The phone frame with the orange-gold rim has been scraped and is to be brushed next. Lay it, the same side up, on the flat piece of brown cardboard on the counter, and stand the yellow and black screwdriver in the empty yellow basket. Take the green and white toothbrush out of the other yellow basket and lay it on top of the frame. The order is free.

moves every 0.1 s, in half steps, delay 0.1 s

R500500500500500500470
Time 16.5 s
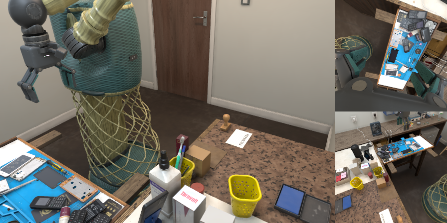C529 R410573417500600500442500419112e483481507

R500514500
R500534498
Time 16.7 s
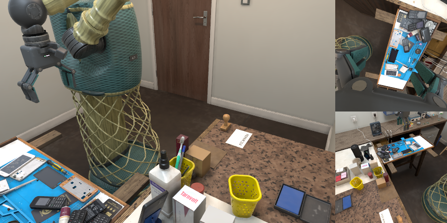C529 R410574417500600500442500419096e484482506

R500562492
R500584488
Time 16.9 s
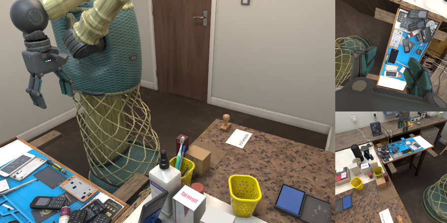C529 R410581417500600500442500419082e484484503

R498594488
R498598490e499530450
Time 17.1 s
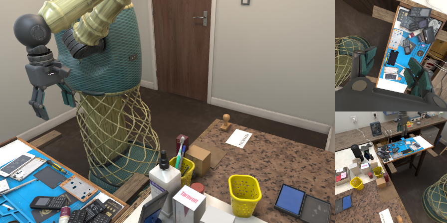C529 R410591415500600500442500419082e485488498

R500596490
R500596488
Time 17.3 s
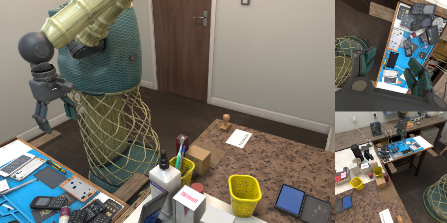C529 R410602414500600500442500419082e485491492

R498598488
R498598488
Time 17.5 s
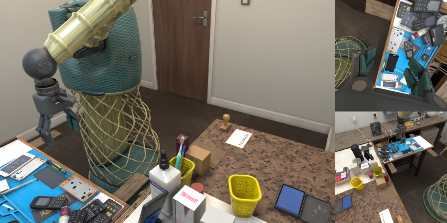C529 R410613412500600500442500419082e485496486

R498596488e491542446
R500596488e489544446
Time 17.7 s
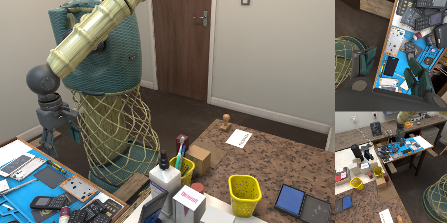C529 R410623411500600500442500419082e484501480

R500592490e491546448
R498584492
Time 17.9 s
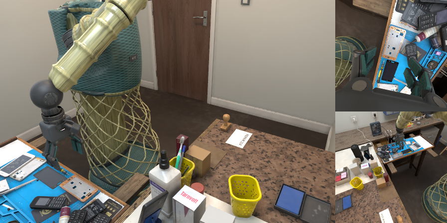C529 R410634410500600500442500419082e483506474

R500568496
R500548500
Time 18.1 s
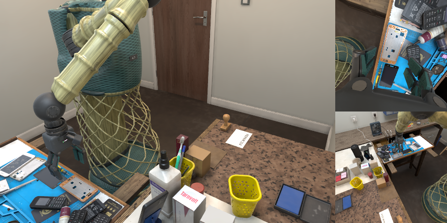C529 R410642409500600500442500419082e483511470

R500524502
R500508502
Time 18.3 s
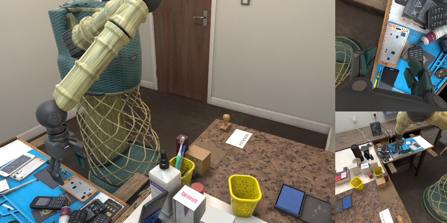C529 R410645409500600500442500419082e483513468

hold
hold
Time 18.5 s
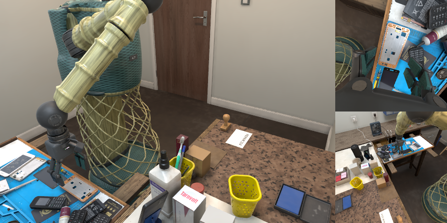C529 R410646409500600500442500419082e483513468

hold
hold
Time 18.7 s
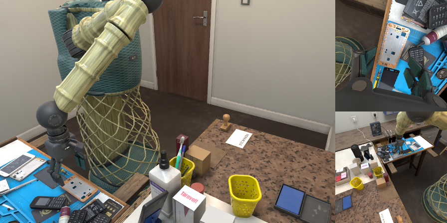C529 R410645409500600500442500419082e483513468

hold
hold
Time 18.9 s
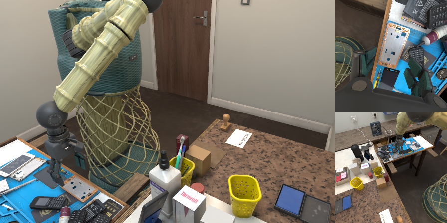C529 R410645409500600500442500419082e483513468

hold
R504516502500500500497
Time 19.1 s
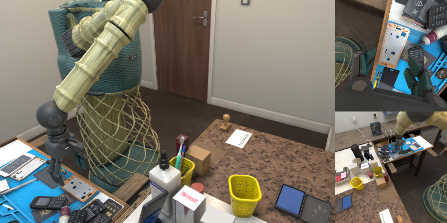C529 R410645409500600500442500419082e483513468

R506536502
R504548500
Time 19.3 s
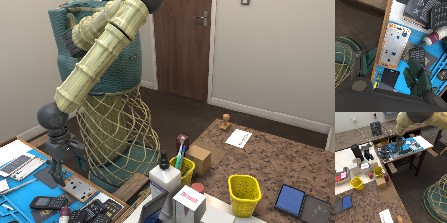C529 R410649409500600500442500419079e483515467

R502550500
R500540500
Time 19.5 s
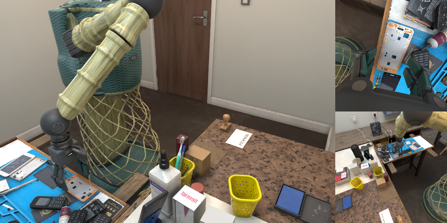C529 R411655409500600500442500419079e483518465

R500530502
R502516502
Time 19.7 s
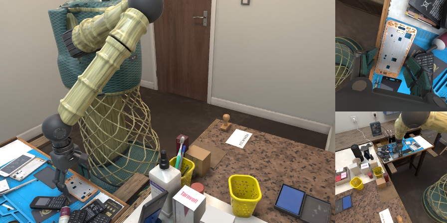C529 R411658409500600500442500419079e482521463

hold
hold
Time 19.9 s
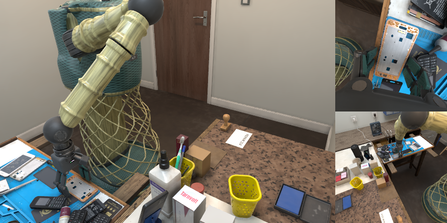C529 R411659409500600500442500419079e482521463

R500498500500502500483
R500498500
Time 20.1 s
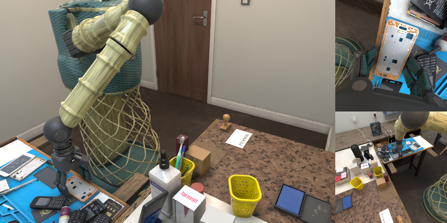C529 R411659409500600500441500419079e482521463

hold
hold
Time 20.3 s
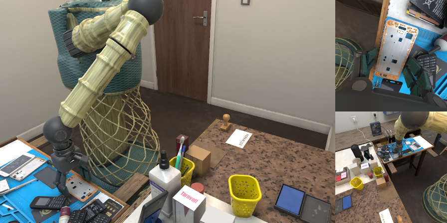C529 R411659409500600500441500419079e482521463

hold
hold
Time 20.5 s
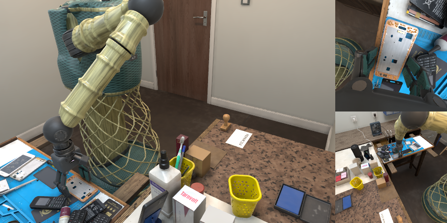C529 R411659409500600500441500419067e482521463

hold
hold
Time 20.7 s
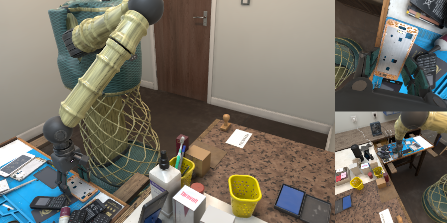C529 R411659409500600500441500419067e482521463

R500500502500500500493
R500500502500500500504
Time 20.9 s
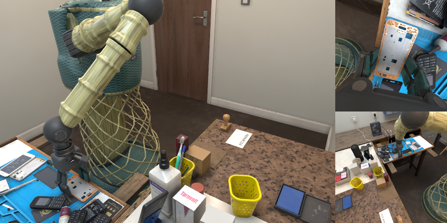C529 R411659409500600500441500419067e482521463

hold
hold
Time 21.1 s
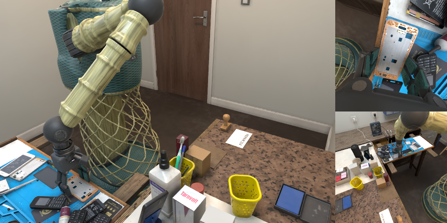C529 R411659409500600500441500419067e482521463

hold
hold
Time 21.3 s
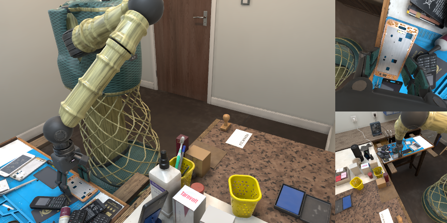C529 R411659409500600500441500419067e482521463

hold
R500500500
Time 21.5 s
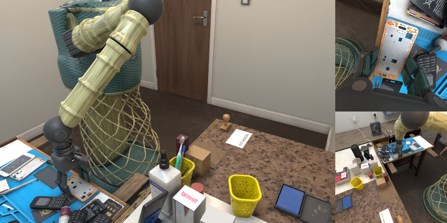C529 R411659409500600500441500419067e482521463

hold
hold
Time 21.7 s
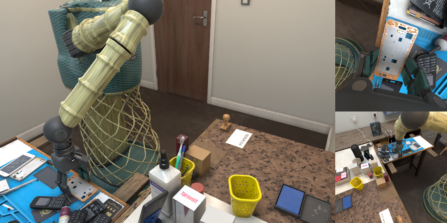C529 R411659409500600500441500419067e482521463

R500474500
R502444500
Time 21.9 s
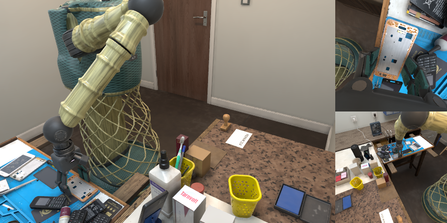C529 R411657409500600500441500419067e482520464

R508416508
R518408522
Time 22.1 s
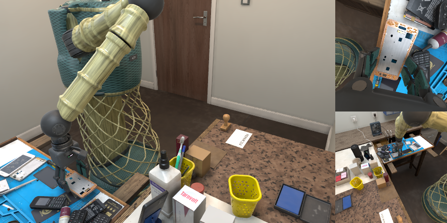C529 R411649409500600500441500419067e483514468

R543428543
R565458561
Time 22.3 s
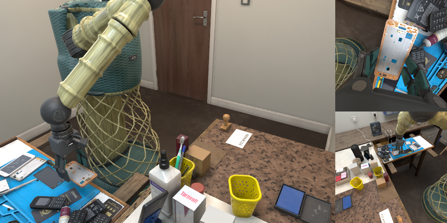C529 R415640414500600499441500419067e487509476

R581484569
R589498567e547488591
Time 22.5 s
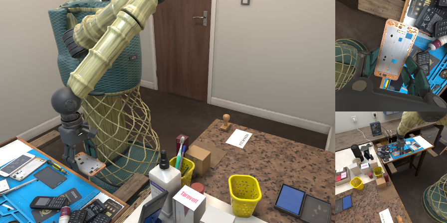C529 R424638421500600499441499419067e493507487

R593504565502502500500e527472584
R595504559e495440566
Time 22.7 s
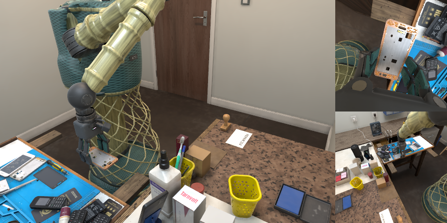C529 R434638428499600499441499420067e496504497

R595504557e471422550
R597502553e463422540
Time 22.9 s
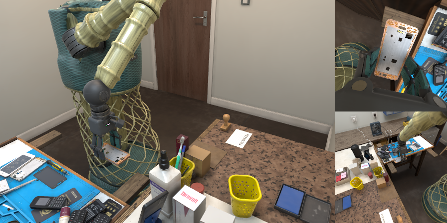C529 R444639434499600500440499420067e494496503

R599502553e460430535
R601502551e462440528
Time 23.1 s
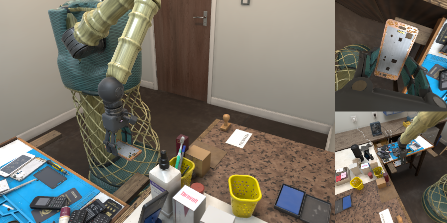C529 R455639440499600500440499420067e490488508

R599502551e466450522
R599502549e472460518
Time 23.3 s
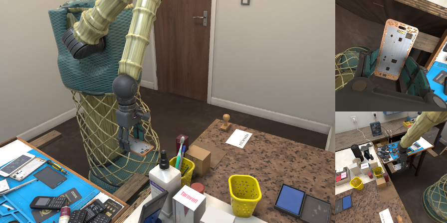C529 R465640446499600500440499420067e487483511

R601504549e478470516
R601504547e484478514
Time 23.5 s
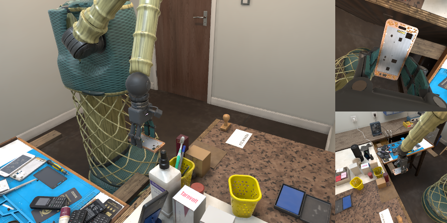C529 R476640451499600500440499420067e485480513

R601504545e492486514
R601504543e504496522
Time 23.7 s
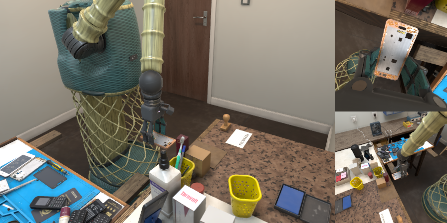C529 R487641456499600500440499420067e485479516

R605506541e510504522
R604506537e510506514
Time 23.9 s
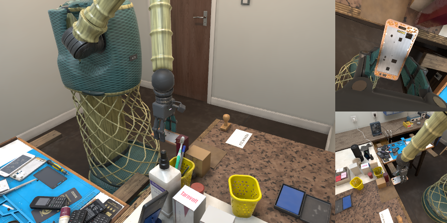C529 R498641460499600500440499420067e486479519

R606506529e510510502
R604508517502502498500e512516492
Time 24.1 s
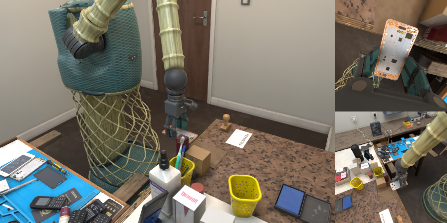C529 R510642464499600500440499420067e488481521

R596510485e522530488
R585512453e532546484
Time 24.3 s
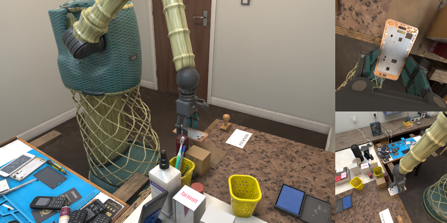C529 R521643463500600500440500420067e490484520

R565522433e536556476
R543532429e532556464
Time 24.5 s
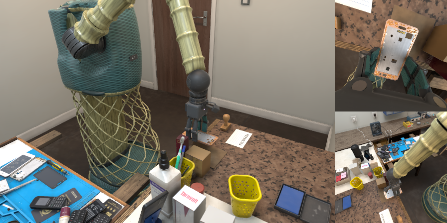C529 R529645457499600501440500420067e495490518

R521540454e520544462
R504538482e512528474
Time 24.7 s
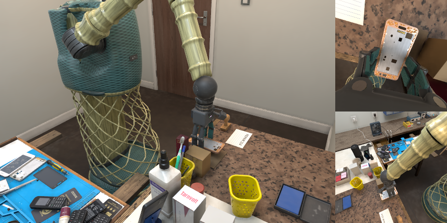C529 R532649451500600501440501420067e497495513

R498524498e506514488
R498506500e502504496
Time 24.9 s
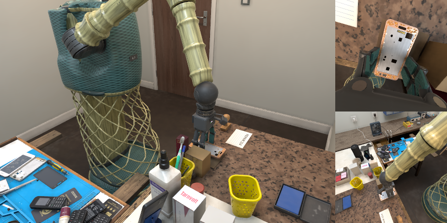C529 R532652451500600501440501420067e498497512

hold
hold
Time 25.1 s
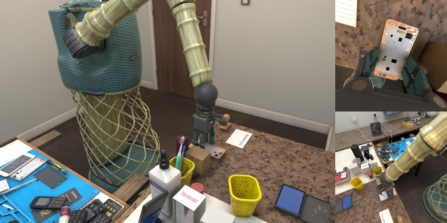C529 R531652450500600500440500420067e498497512

hold
hold
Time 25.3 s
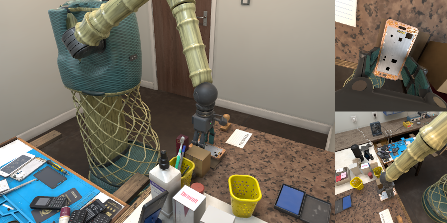C529 R531652450500600500440501420067e498497512

R498500500
R496504500
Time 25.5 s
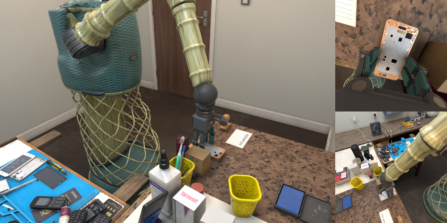C529 R531652450500600500440500420067e498497512

R494508500
R494510500
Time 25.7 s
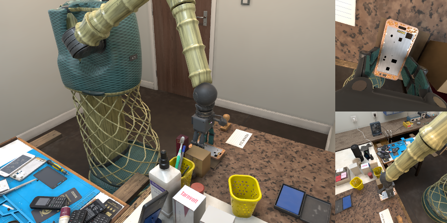C529 R531653450500600500440500420067e498498511

R494510498
R494510498
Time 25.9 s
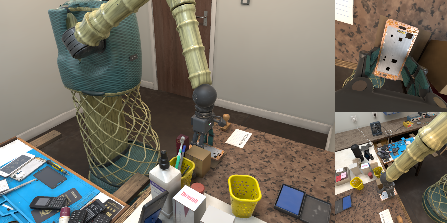C529 R530654450500600500440501420067e498498511

R498510500
R500510502e502506496
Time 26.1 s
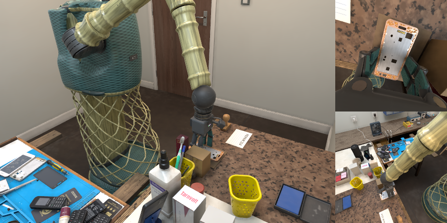C529 R530656450500600501440501420067e498499510

R500500500
hold
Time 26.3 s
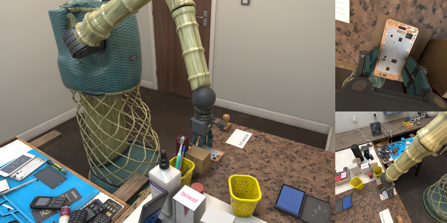C529 R530656450500600501440501420067e498499510

hold
hold
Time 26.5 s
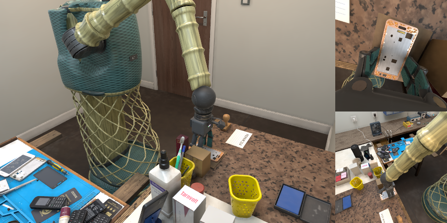C529 R530656450500600501440501420067e498499510

hold
hold
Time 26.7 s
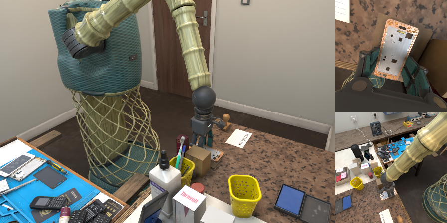C529 R530656450500600501440501420067e498499510

R500500502498500500510
hold
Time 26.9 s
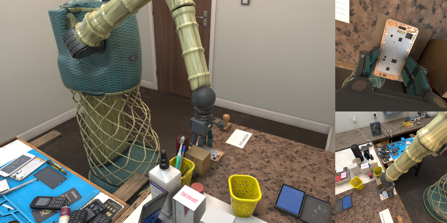C529 R530656450500600500440500420072e498499510

hold
hold
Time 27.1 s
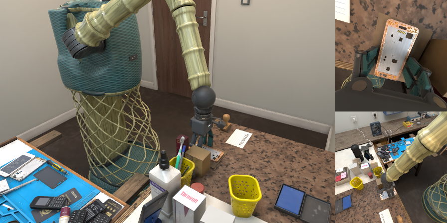C529 R530656450500600500440500420078e498499511

hold
hold
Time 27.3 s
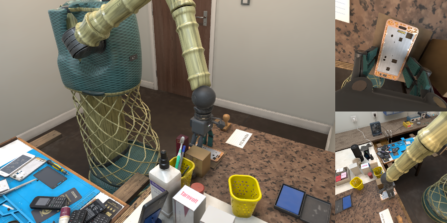C529 R530656450500600500440500420078e498499511

R500472500
R502446504502496500460
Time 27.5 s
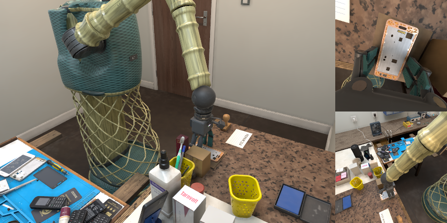C529 R530654450500600500440500420078e498498512

R508430518502484494460e468446514
R514428530504472490460e452434499
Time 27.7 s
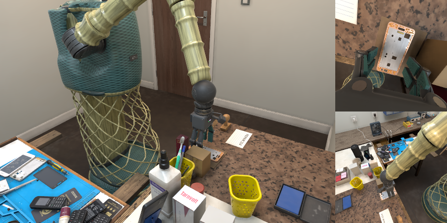C529 R530646452502600501444502417057e495492514

R516434532506466488500e446434489
R516444534506464488500e446444481
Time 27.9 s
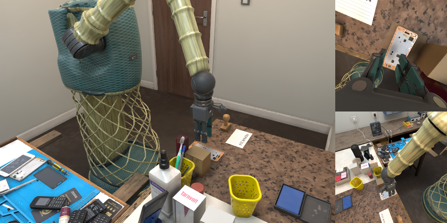C529 R532639455506600503455505411036e489485513

R514450532506466488500e444450475
R510454528506466488500e444456467
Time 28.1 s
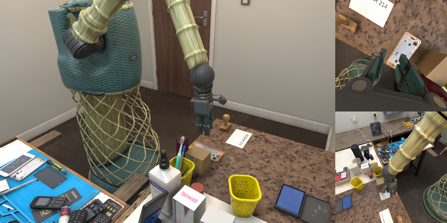C529 R534634459510599506467509406036e483479511

R506458516506464488500e448464465
R500460506506464488500e460472475
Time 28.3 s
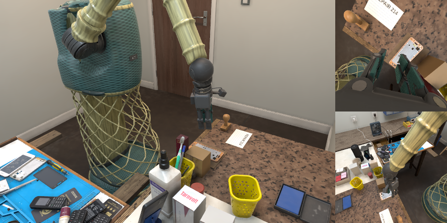C529 R534629461513599509481511403036e478475507

R494464496508464488500e468480482
R490466488506464486500e466482472
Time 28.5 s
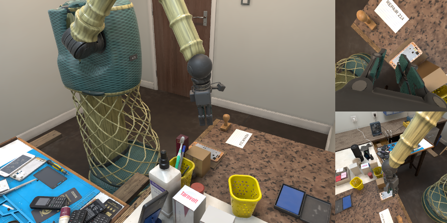C529 R534625461516598513495514401036e474473505

R486468480506466486500e466486468
R482470474506466488500e466488464
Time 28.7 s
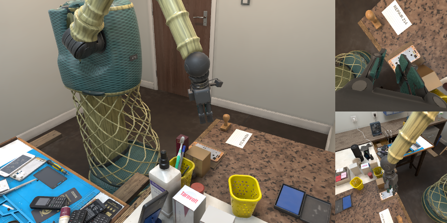C529 R532621459519597518509516402036e470471502

R480472468506464488500e470494464
R478472464506464488500e470494462
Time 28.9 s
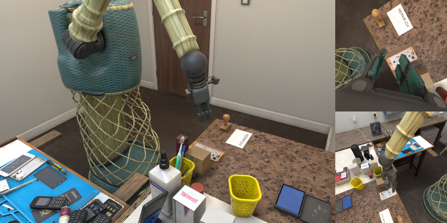C529 R530618455521595522523518404036e467470498

R473472458506466488500e474498466
R471474454504466488500e469500460
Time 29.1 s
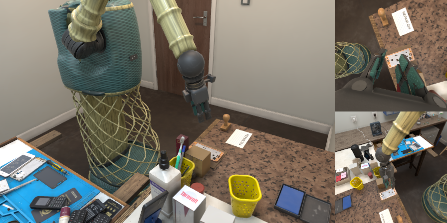C529 R527615451522594527536518408036e464470494

R471476452504464488500e467504454
R469476450506464488500e477508460
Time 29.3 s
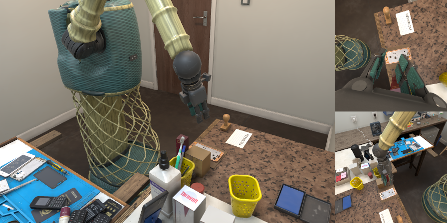C529 R524612445522592531549517414036e460470489

R467478450506466488500e484510466
R469478450506466488500e490512470
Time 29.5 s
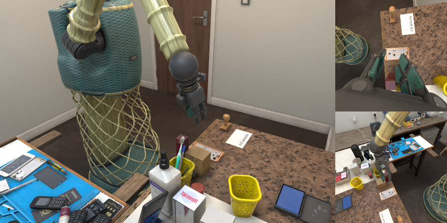C529 R521610440522590537560517422036e458471485

R469478450506464488500e492514470
R469478450504464488500e498516472
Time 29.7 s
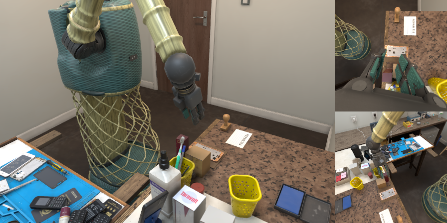C529 R517607435521589541571515431036e457473482

R469480452504466488500e498518474
R469480454506466488500e506522478
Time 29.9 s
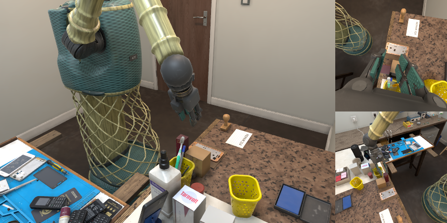C529 R514605429519587545580513442036e457474479

R471488458506466488500e516526482
R478496466504470490500e518524484
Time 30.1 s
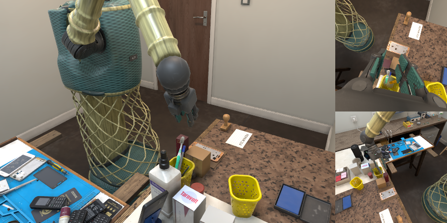C529 R511604424517585550588510453036e458477477

R488512480502480494500e512522482
R494522492502490496500e506520482
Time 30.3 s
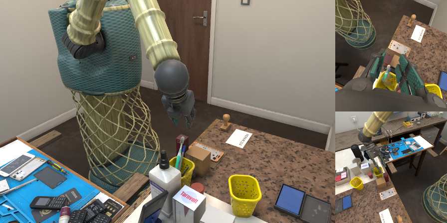C529 R509605422515584552591508460036e460479475

R498516498
R500506500
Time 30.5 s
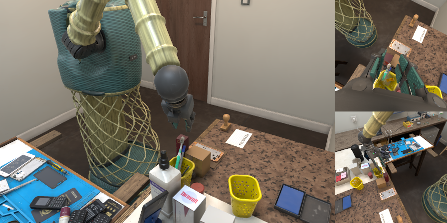C529 R509607421515584553592508462036e460481474

hold
hold
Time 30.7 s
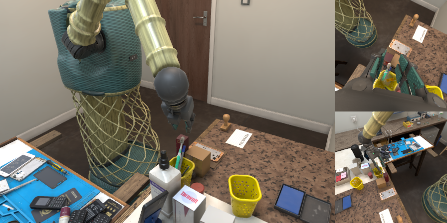C529 R509607421515584553592508462036e460481474

hold
R500516500498500500492
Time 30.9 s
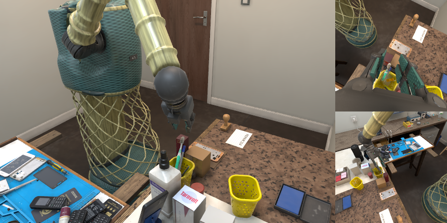C529 R509607421515584553592508462036e460481474

R500534502498498502500
R500548502498498502500
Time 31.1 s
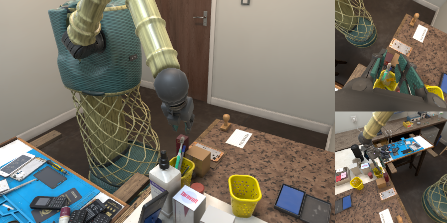C529 R508610421514584552592508462028e462483473

R502550500e514524486
R500542502498500502500e508520486
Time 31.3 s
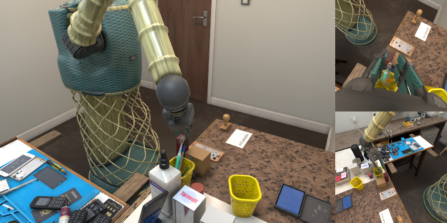C529 R509616421513584552592508463028e463486471

R500528500e506514492
R500514502
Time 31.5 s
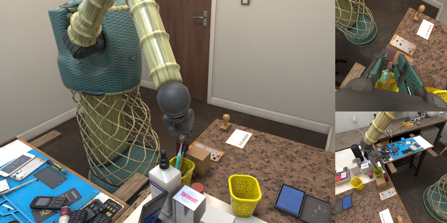C529 R509619421513585551592509463028e464488470

hold
hold
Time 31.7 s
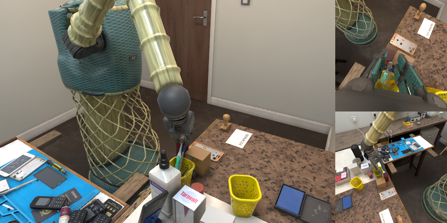C529 R509620421513585551592509463028e464488470

R500498500500500500472
hold
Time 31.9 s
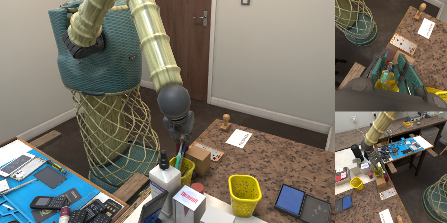C529 R509620421513585551592509463023e464488470

hold
hold
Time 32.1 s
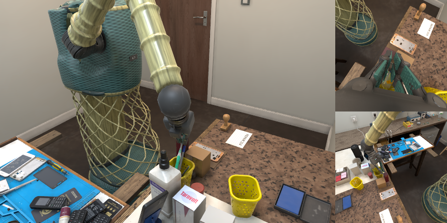C529 R509620421513585551592509463009e464488470

hold
hold
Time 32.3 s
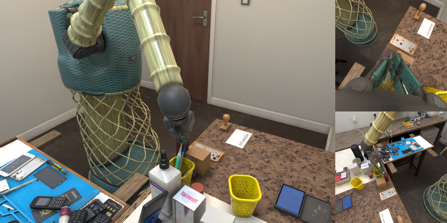C529 R509620421513585551592509463009e464488470

R504474508
R508444514
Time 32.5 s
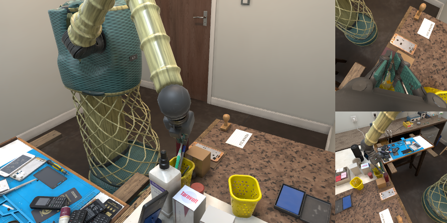C529 R509618422513585551592509463009e464487471

R516416520e491452542
R528404524498504502500e493452550
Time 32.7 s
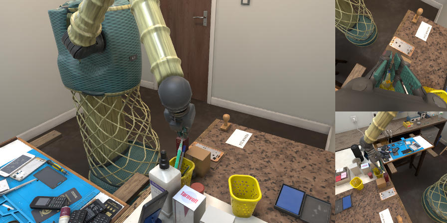C529 R511610424513585551592508462009e463482476

R554414517498510506500e513470554
R580434507496518512500e537496550
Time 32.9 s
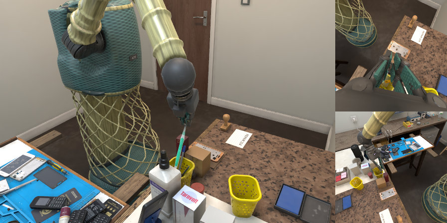C529 R516600426513586549591510459009e464478482

R598458497496524516500
R604476493494526516500
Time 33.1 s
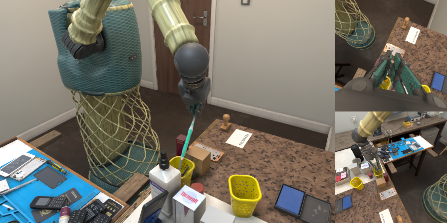C529 R526594426512588547586514451009e470479487

R594488491494530518500
R580496493492532518500
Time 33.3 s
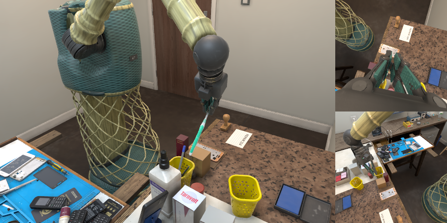C529 R537593425511589544579519442009e477484491

R562502497492532518500e546532527
R548504499492532520500e540528525
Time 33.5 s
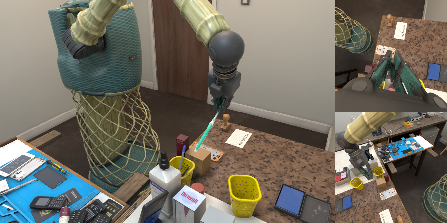C529 R544593424509591540570522432009e483488494

R534506500492534520500
R528508502492532520500
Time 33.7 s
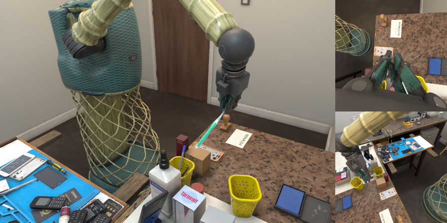C529 R548593424507593536559526423009e487490497

R522508504492532520500
R518508504492532520500
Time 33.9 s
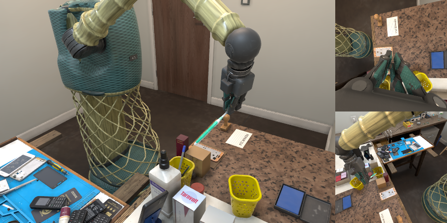C529 R550594425504594533548527416009e491493500

R510512504492532520500
R508514506492532520500
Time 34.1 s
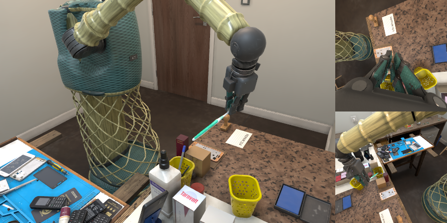C529 R552595425501595530535528410009e494496504

R508518508492532520500
R506522508492532520500
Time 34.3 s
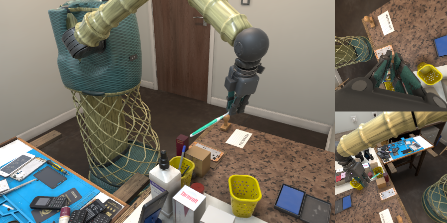C529 R553597426497596527521527406009e498499507

R504528508492530520500e524530518
R502534508492530520500
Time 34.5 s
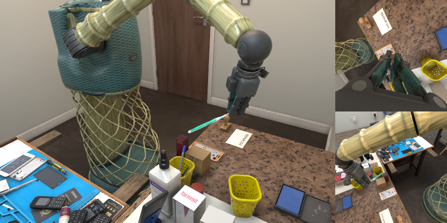C529 R553600426493597525508526404009e500503509

R502538508492532520500
R502544510492532520500
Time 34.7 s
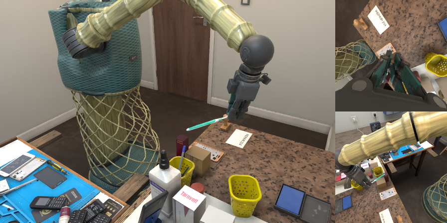C529 R553604427489597524494523403009e503507511

R500554512494532520500e524542508
R496562512494532520500e514532494
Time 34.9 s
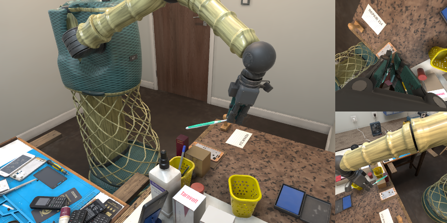C529 R554610429484596523481520404009e506512512

R494572512492532520500e516536494
R494580514492530520500e522552502
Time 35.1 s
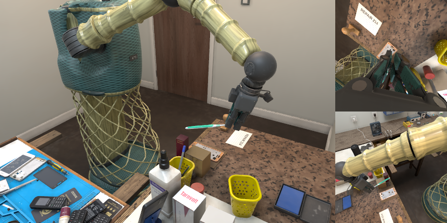C529 R553618430480595522468515407009e507515511

R494586518492530520500e528564506
R494590516492532520500e526568506
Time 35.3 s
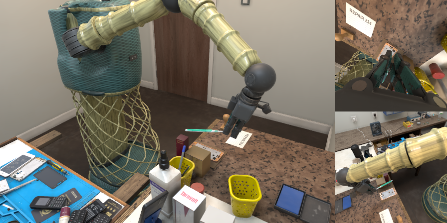C529 R552627431475594522457510410009e510522512

R492590514492530518500e522566500
R492586512494526516500
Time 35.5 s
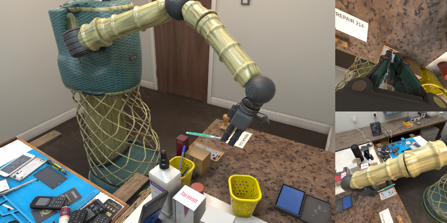C529 R552637433471593523446504416009e513530512

R494568508496516510500
R498548504498506504500
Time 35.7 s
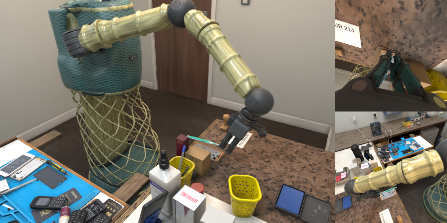C529 R551645434468592524440500420009e514536511

R500522502
R500506502
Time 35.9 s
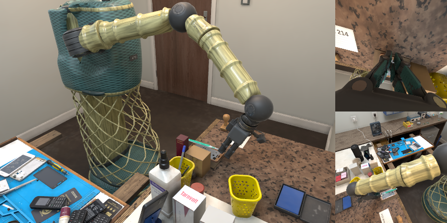C529 R551648434468592524440500420009e515538511

hold
hold
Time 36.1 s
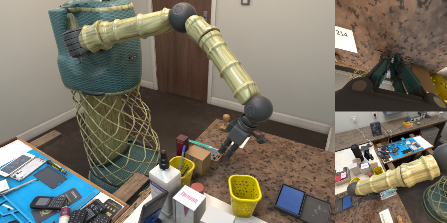C529 R551648434468592523440500420009e515538511

R500510500
R498520500
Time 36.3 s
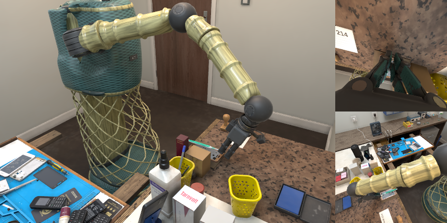C529 R551649434468592523440500420009e515538511

R498524500
R500518500
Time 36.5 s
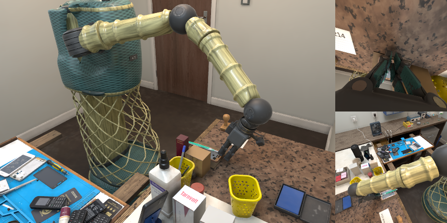C529 R551652434468592524440500420009e515540510

R500510500
R500504500500500500515
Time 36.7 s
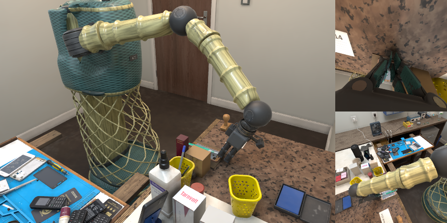C529 R551653434468592524440500420009e515541510

hold
hold
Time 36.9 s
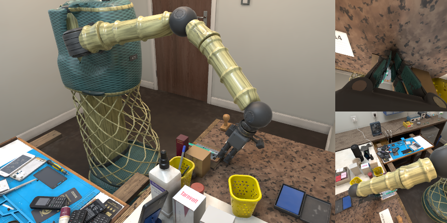C529 R551653434468592524440500420024e515542510

hold
hold
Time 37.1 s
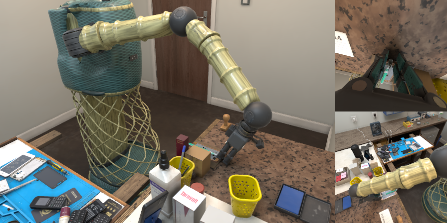C529 R551653434468592524440500420024e515541510

hold
R498472502
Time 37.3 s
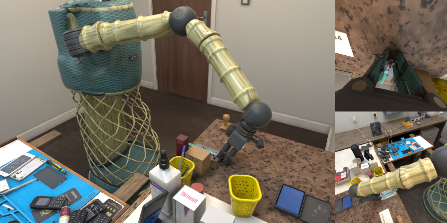C529 R551653434468592524440500420024e515541510

R490444504500500498522e492450512
R470422512498500496500e478404512
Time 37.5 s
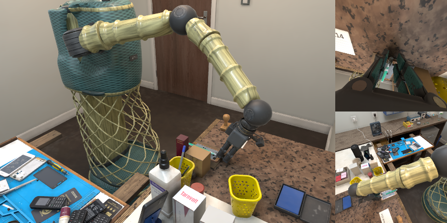C529 R550648434469592524440500420024e515536511

R448414523496500496500e462370510
R436410529496500496500e450358511
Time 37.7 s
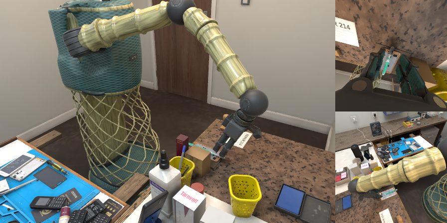C529 R545639436470593522440500420046e511523513

R432412531498500496500e446368515
R428418531498500496500e440376517
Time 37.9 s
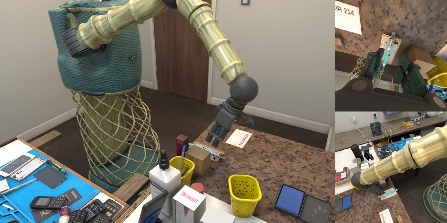C529 R537629440472594521439500420046e505508514

R424424531496498496500e436384519
R414434527496498494500e432394517
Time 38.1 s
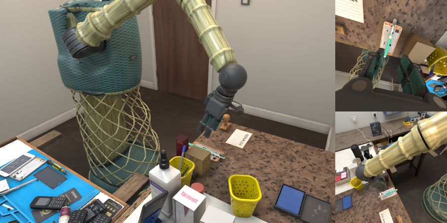C529 R529621443474595519440500420046e498495517

R404448521496500494500e436410517
R394464515498500496500e434420505
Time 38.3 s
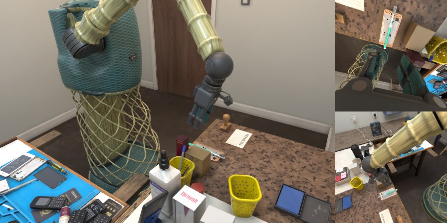C529 R519616445477596517440500420046e491485519

R390478509498500496500e436430499
R388488505496500496500e444444497
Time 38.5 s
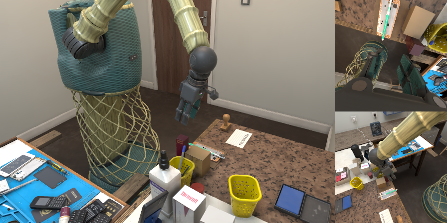C529 R507613446479596516440500420046e484477518

R388496503496500496500e464462508
R390504501496498496500e478476512
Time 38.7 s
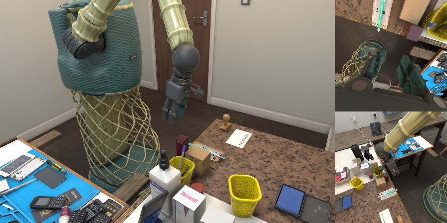C529 R495613446481597515440500420046e479472519

R390510499496498496500
R388514495496500496500
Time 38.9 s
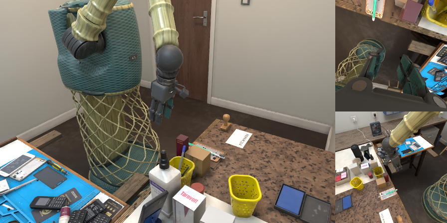C529 R483614446483598513441500419046e476470519

R386516493496500496500
R390520493496500496500e470486468
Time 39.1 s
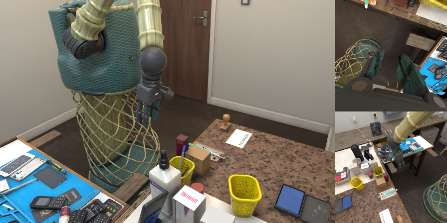C529 R471616445485598512441500419046e471467515

R392522495496500496500e474490464
R392526493496500496500e479498460
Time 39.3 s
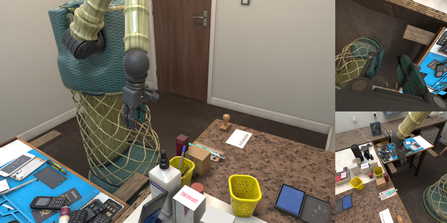C529 R459618445487599511441501419046e468465511

R392528491496500496500e485504458
R392528489496500496500e475504446
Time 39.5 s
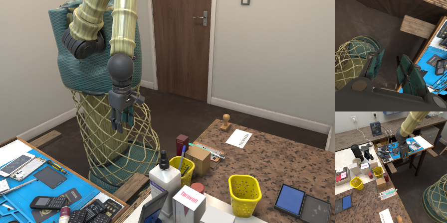C529 R447621444489599509441501419046e465465506

R394528489496498496500e447494431
R392528491496498496500e437494425
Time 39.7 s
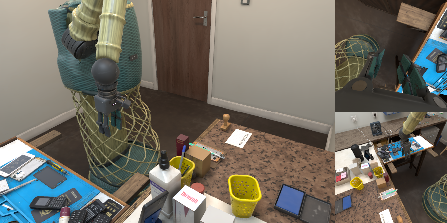C529 R436624443491599508441501419046e460465498

R390528491496500496500e433498425
R392528491494500498500e413496421
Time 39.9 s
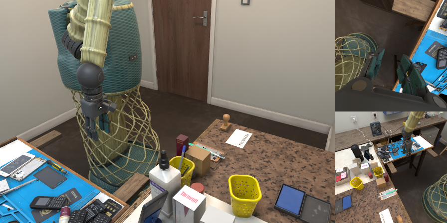C529 R424627442493600507441501419046e452464490

R394528491494500498500e389494419
R392528491496500496500e383498421
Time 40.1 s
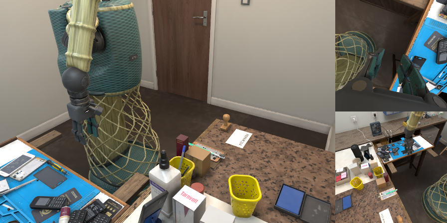C529 R412631441494600505442500419046e439463481

R392528491496500496500e381504428
R394528491496500496500e383508435
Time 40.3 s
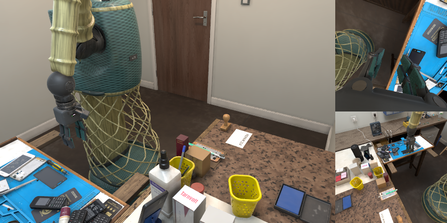C529 R400634440496600504442501419046e426463472

R394528493496500496500e375512446
R398530495494500496500e373514454
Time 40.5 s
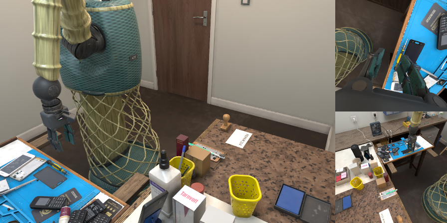C529 R389637439498600503442501419046e412465466

R410530497494500496500
R440532499
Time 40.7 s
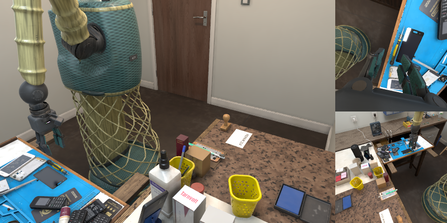C529 R379640439500600501442501419046e398466462

R472530498
R492518498
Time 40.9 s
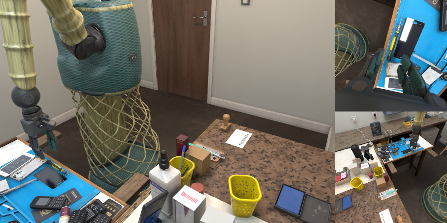C529 R375644439501600500442501419046e391469459

hold
hold
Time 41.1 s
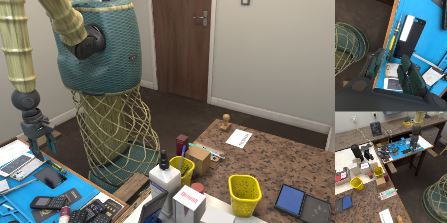C529 R375645438500600500442500419046e391470458

hold
hold
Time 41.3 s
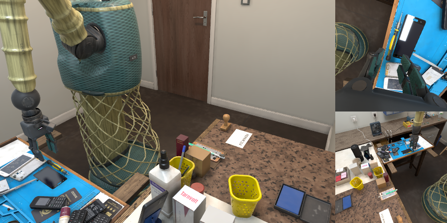C529 R375645439500600500442500419046e391470458

R500500500
R500510502500500500484
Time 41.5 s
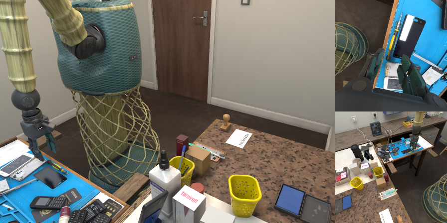C529 R375645438500600500442500419046e391470458

R502526504
R504540504
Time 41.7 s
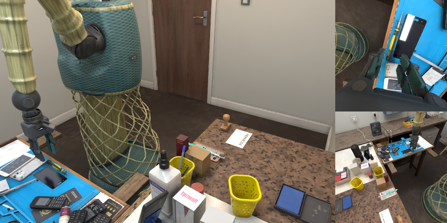C529 R375647439500600500442500419029e388472456

R504548504
R502544504
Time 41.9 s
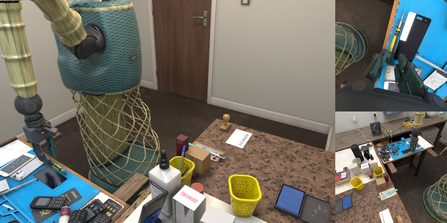C529 R375653439500600500442500419030e383476452

R502534502
R502522502
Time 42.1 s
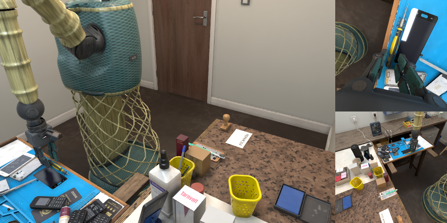C529 R375657439500600500442500419030e379479449

hold
hold
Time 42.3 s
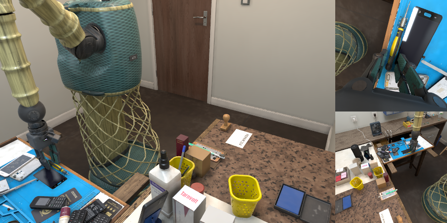C529 R376658439500600500442500419030e378481448

hold
R500498500500500500478
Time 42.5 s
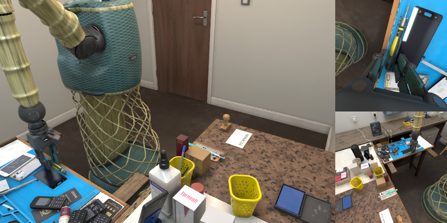C529 R376658439500600500442500419030e378481448

hold
hold
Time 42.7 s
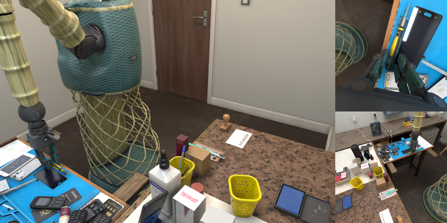C529 R375658439500600500442500419015e378481448

hold
hold
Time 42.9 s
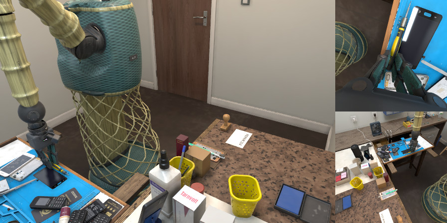C529 R375658439500600500442500419015e378480448

hold
hold
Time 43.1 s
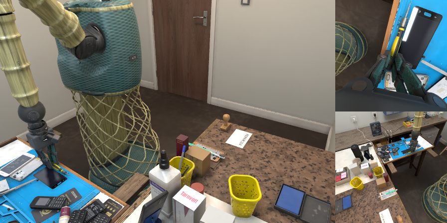C529 R375658439500600500442500419015e378481448

hold
hold
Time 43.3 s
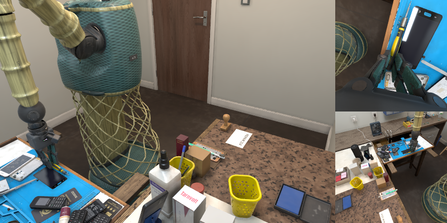C529 R375658439500600500442500419015e378481448

R500474502
R504446498498500500500
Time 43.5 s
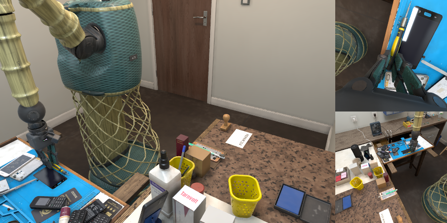C529 R375656439500600500442500419015e380479450

R524428486488500504500
R544424469478500508500
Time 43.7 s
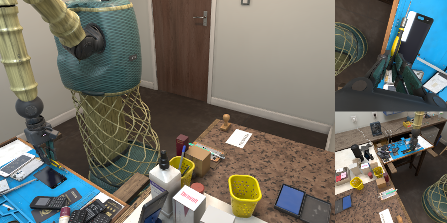C529 R377649437499600497442497419015e384472456

R559436453472500512500e521452552
R567456443468498512500e500474530
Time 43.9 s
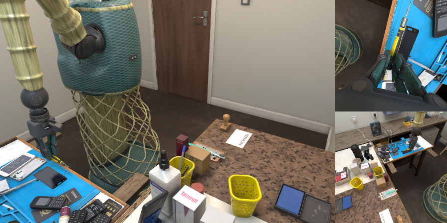C529 R384641433495599486442486420015e388466462

R569472439464498512500e488492510
R573474439464498512500e494502498
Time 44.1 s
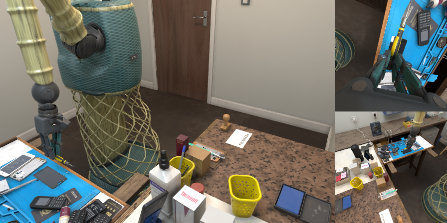C529 R391638426490596474444473422015e388465463

R583470449466496516500e530504494
R591466457468494518500e576504497
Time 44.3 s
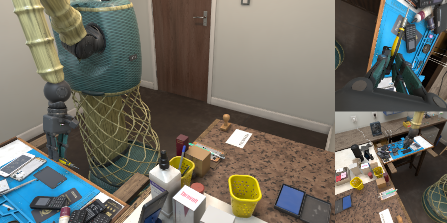C529 R400635420485591462447460426015e392465463

R598466465472490520500e618498513
R600466475476488520500e646498530
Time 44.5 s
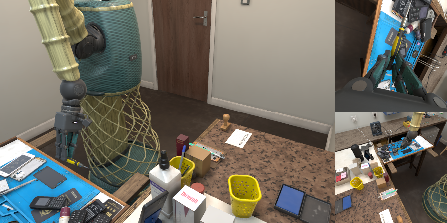C529 R410631416479585452453448429015e405465464

R602464485480486522500e661498550
R604462491484486524500e665500568
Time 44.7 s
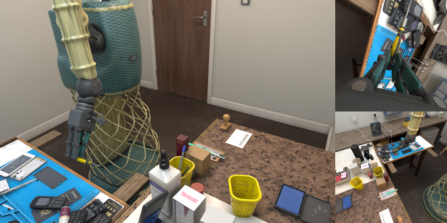C529 R421627414475579444461439431015e423464470

R604464497488484524500e661504586
R604464501492484524500e649508598
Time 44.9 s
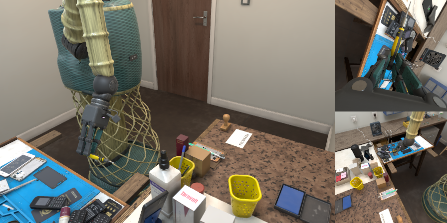C529 R433623414471574439471433432015e441465479

R602464507494484526500e631512600
R602464511494484526500e607514597
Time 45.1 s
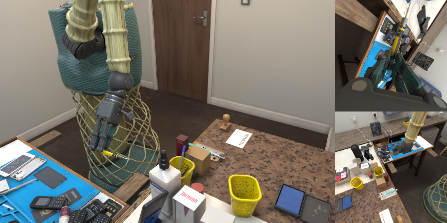C529 R444619415467569436481429432015e455466490

R602464509496482526500e581514583
R602464507496482526500e559512565
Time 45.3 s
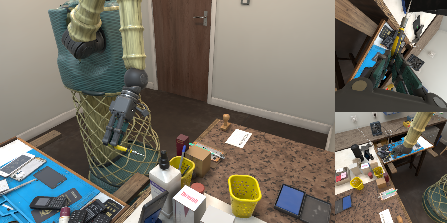C529 R455616416465565432493426433015e465468500

R602466503498484528500e543512543
R604470499498486530500e536518530
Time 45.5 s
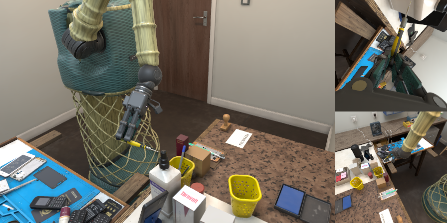C529 R466612416462560430505426433015e469469505

R606470493498486530500e534522520
R604472489498486530500e536526512
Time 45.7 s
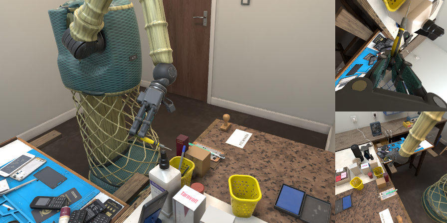C529 R478609416459556428517427434015e473471507

R604472483500486532500e538532502
R604478477500486534500e540540495
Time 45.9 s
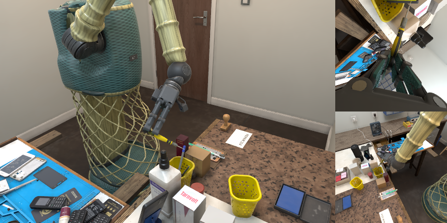C529 R489606414456550426529429435015e477474507

R604480469500488534500e544548487
R600484461500490534500e546554483
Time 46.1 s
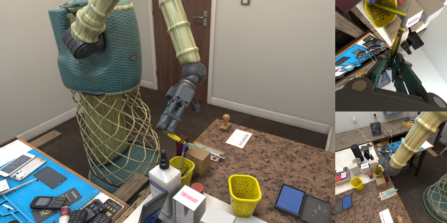C529 R500603411453545424540434436015e481479506

R597486455502492534500e546562477
R595490451502492534500e548572473
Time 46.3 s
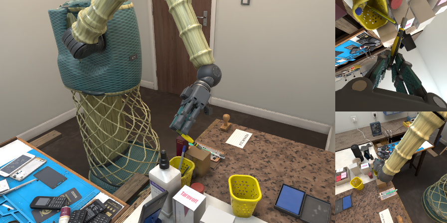C529 R511602407449540423550441436015e486486503

R593492443502492536500e548580469
R591494439502494536500e548588467
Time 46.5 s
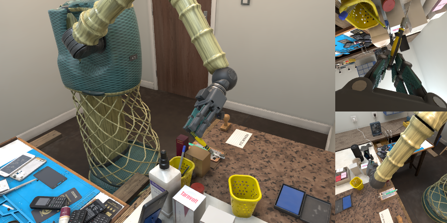C529 R522601401446534423559449437015e491494500

R589496437502494536500e546596465
R587498439502494536500e542600467
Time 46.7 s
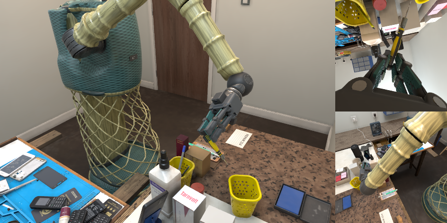C529 R532600394443528423565459437015e496504496

R583498441500494534500e540604469
R575502447500494530500e534602472
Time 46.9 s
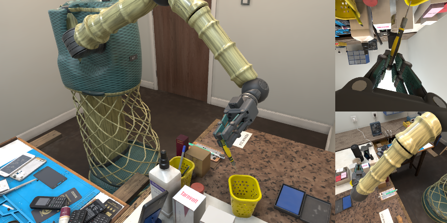C529 R541600388440521423571468437015e500516492

R552512461500494520500
R528518478498496512500
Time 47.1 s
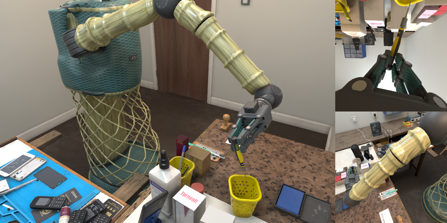C529 R547602384440517422574475438015e502525490

R510510490
hold
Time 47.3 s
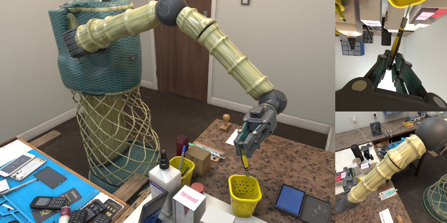C529 R549603383440514421575476438015e504529489

hold
hold
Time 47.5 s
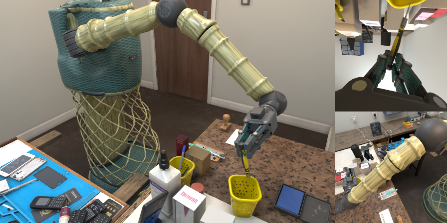C529 R549603383440514421575476439015e504529489

hold
hold
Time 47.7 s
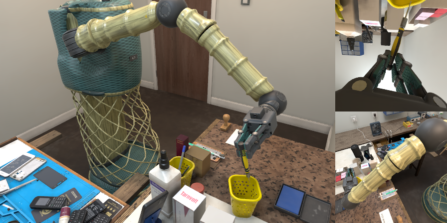C529 R549603382440514421575476439015e504529489

R498520500
R498546500
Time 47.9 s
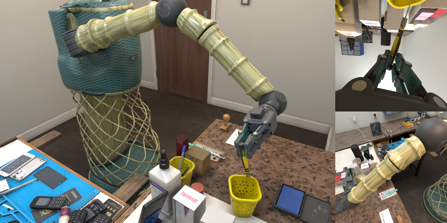C529 R549604383440515421575476439015e504530489

R500572500
R502584500
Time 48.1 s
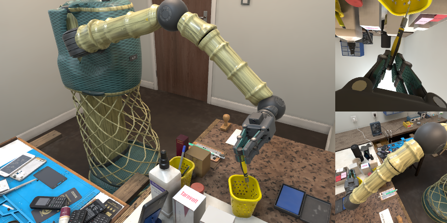C529 R548612382440514421575476438015e505535488

R500578500
R498562500502498500500e504544486
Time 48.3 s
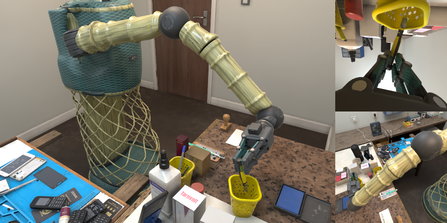C529 R549621382440514421575476438015e506542487

R498542502e502528488
R498530502500500500500e502524494
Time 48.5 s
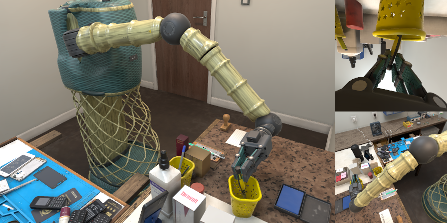C529 R548626382440515421575477439015e506545486

hold
R500506500
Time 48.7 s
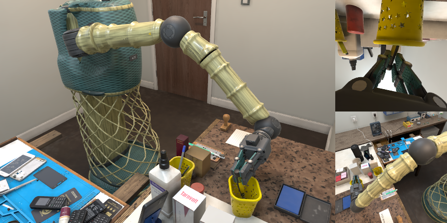C529 R548628382440514421575477439015e506547486

R500498500
hold
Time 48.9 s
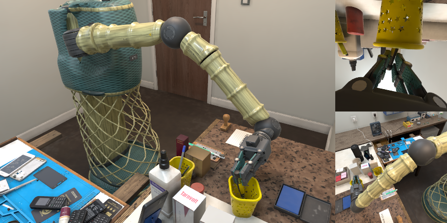C529 R548628382440515421575476439015e506547486

hold
hold
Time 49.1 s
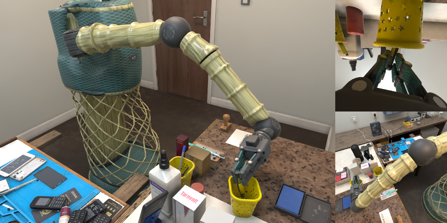C529 R549628382440515421575476439015e506547486

R500498500500500500536
hold
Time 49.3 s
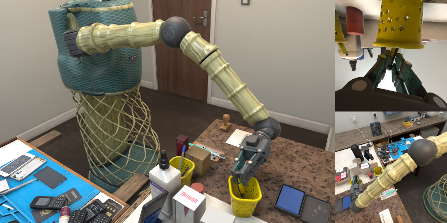C529 R549628382440515421575476439016e506547486

hold
hold
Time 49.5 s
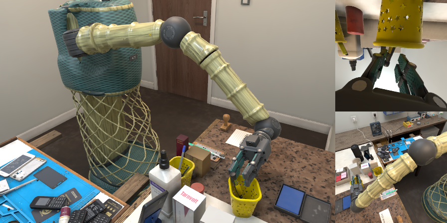C529 R549628382440515421575476439052e506547486

hold
hold
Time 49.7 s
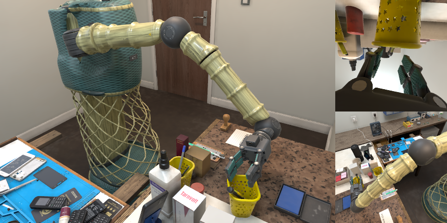C529 R549628382440515421575476439051e506547486

R504490506
R510470514
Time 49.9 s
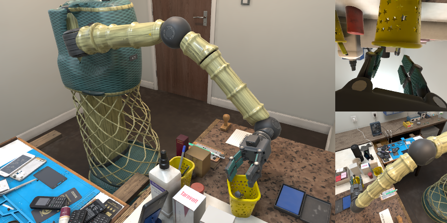C529 R549627383440515421575477439051e506547486

R516444522500500500509
R522422530
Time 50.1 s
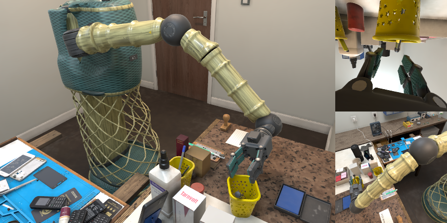C529 R550622385440515421575477439053e507543488

R524414532
R522418530e496446520
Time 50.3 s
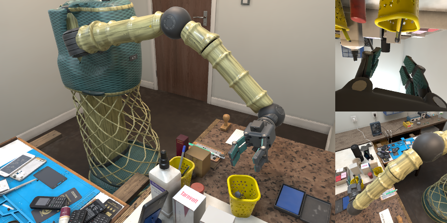C529 R553613388440515421575476439060e507536492

R518434522
R512452516
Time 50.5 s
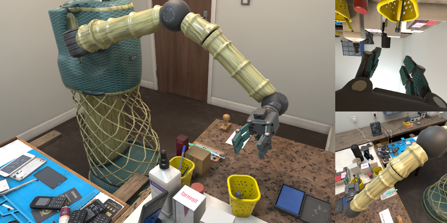C529 R555605391440515421575476439060e506531493

R506472510
R504488504
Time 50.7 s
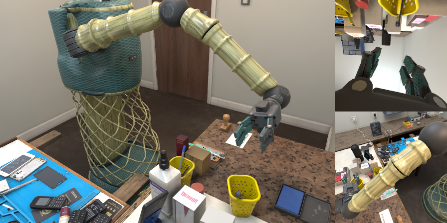C529 R556602392440515421575477439060e506529494

hold
R500500500
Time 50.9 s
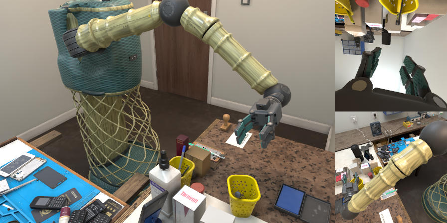C529 R556601392440515421575477439060e506529494

hold
hold
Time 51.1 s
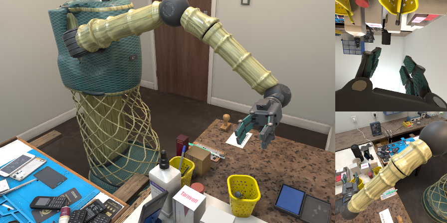C529 R556601392440515421575477439060e506529494

hold
hold
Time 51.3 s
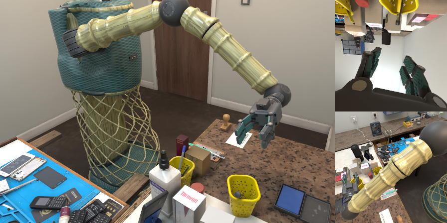C529 R556601392440515421575477439060e506529494

hold
hold
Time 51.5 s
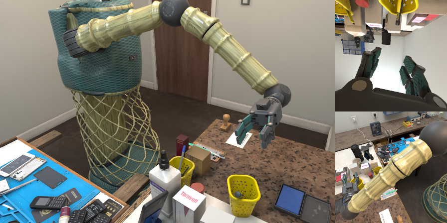C529 R556601392440515421575477439060e506529494

hold
hold
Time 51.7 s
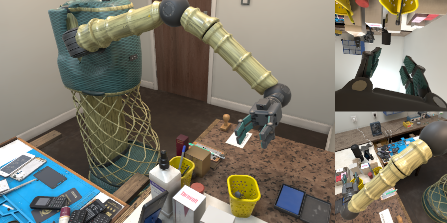C529 R556601392440515421575477439060e506529494

hold
hold
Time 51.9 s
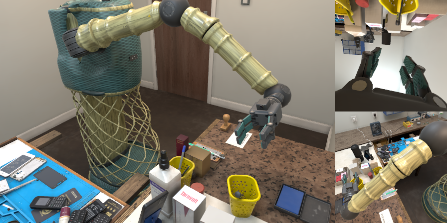C529 R556601392440515421575477439060e506529494

hold
hold
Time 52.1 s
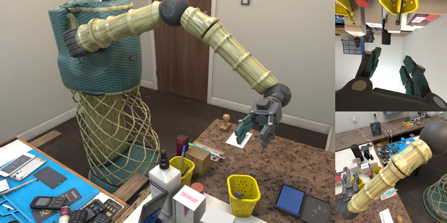C529 R556601392440515421575477439060e506529494

hold
hold
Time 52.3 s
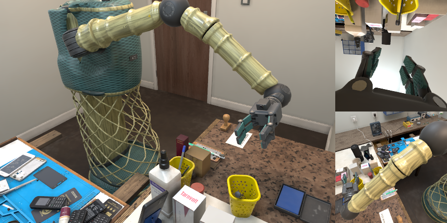C529 R556601392440515421575477439060e506529494

done
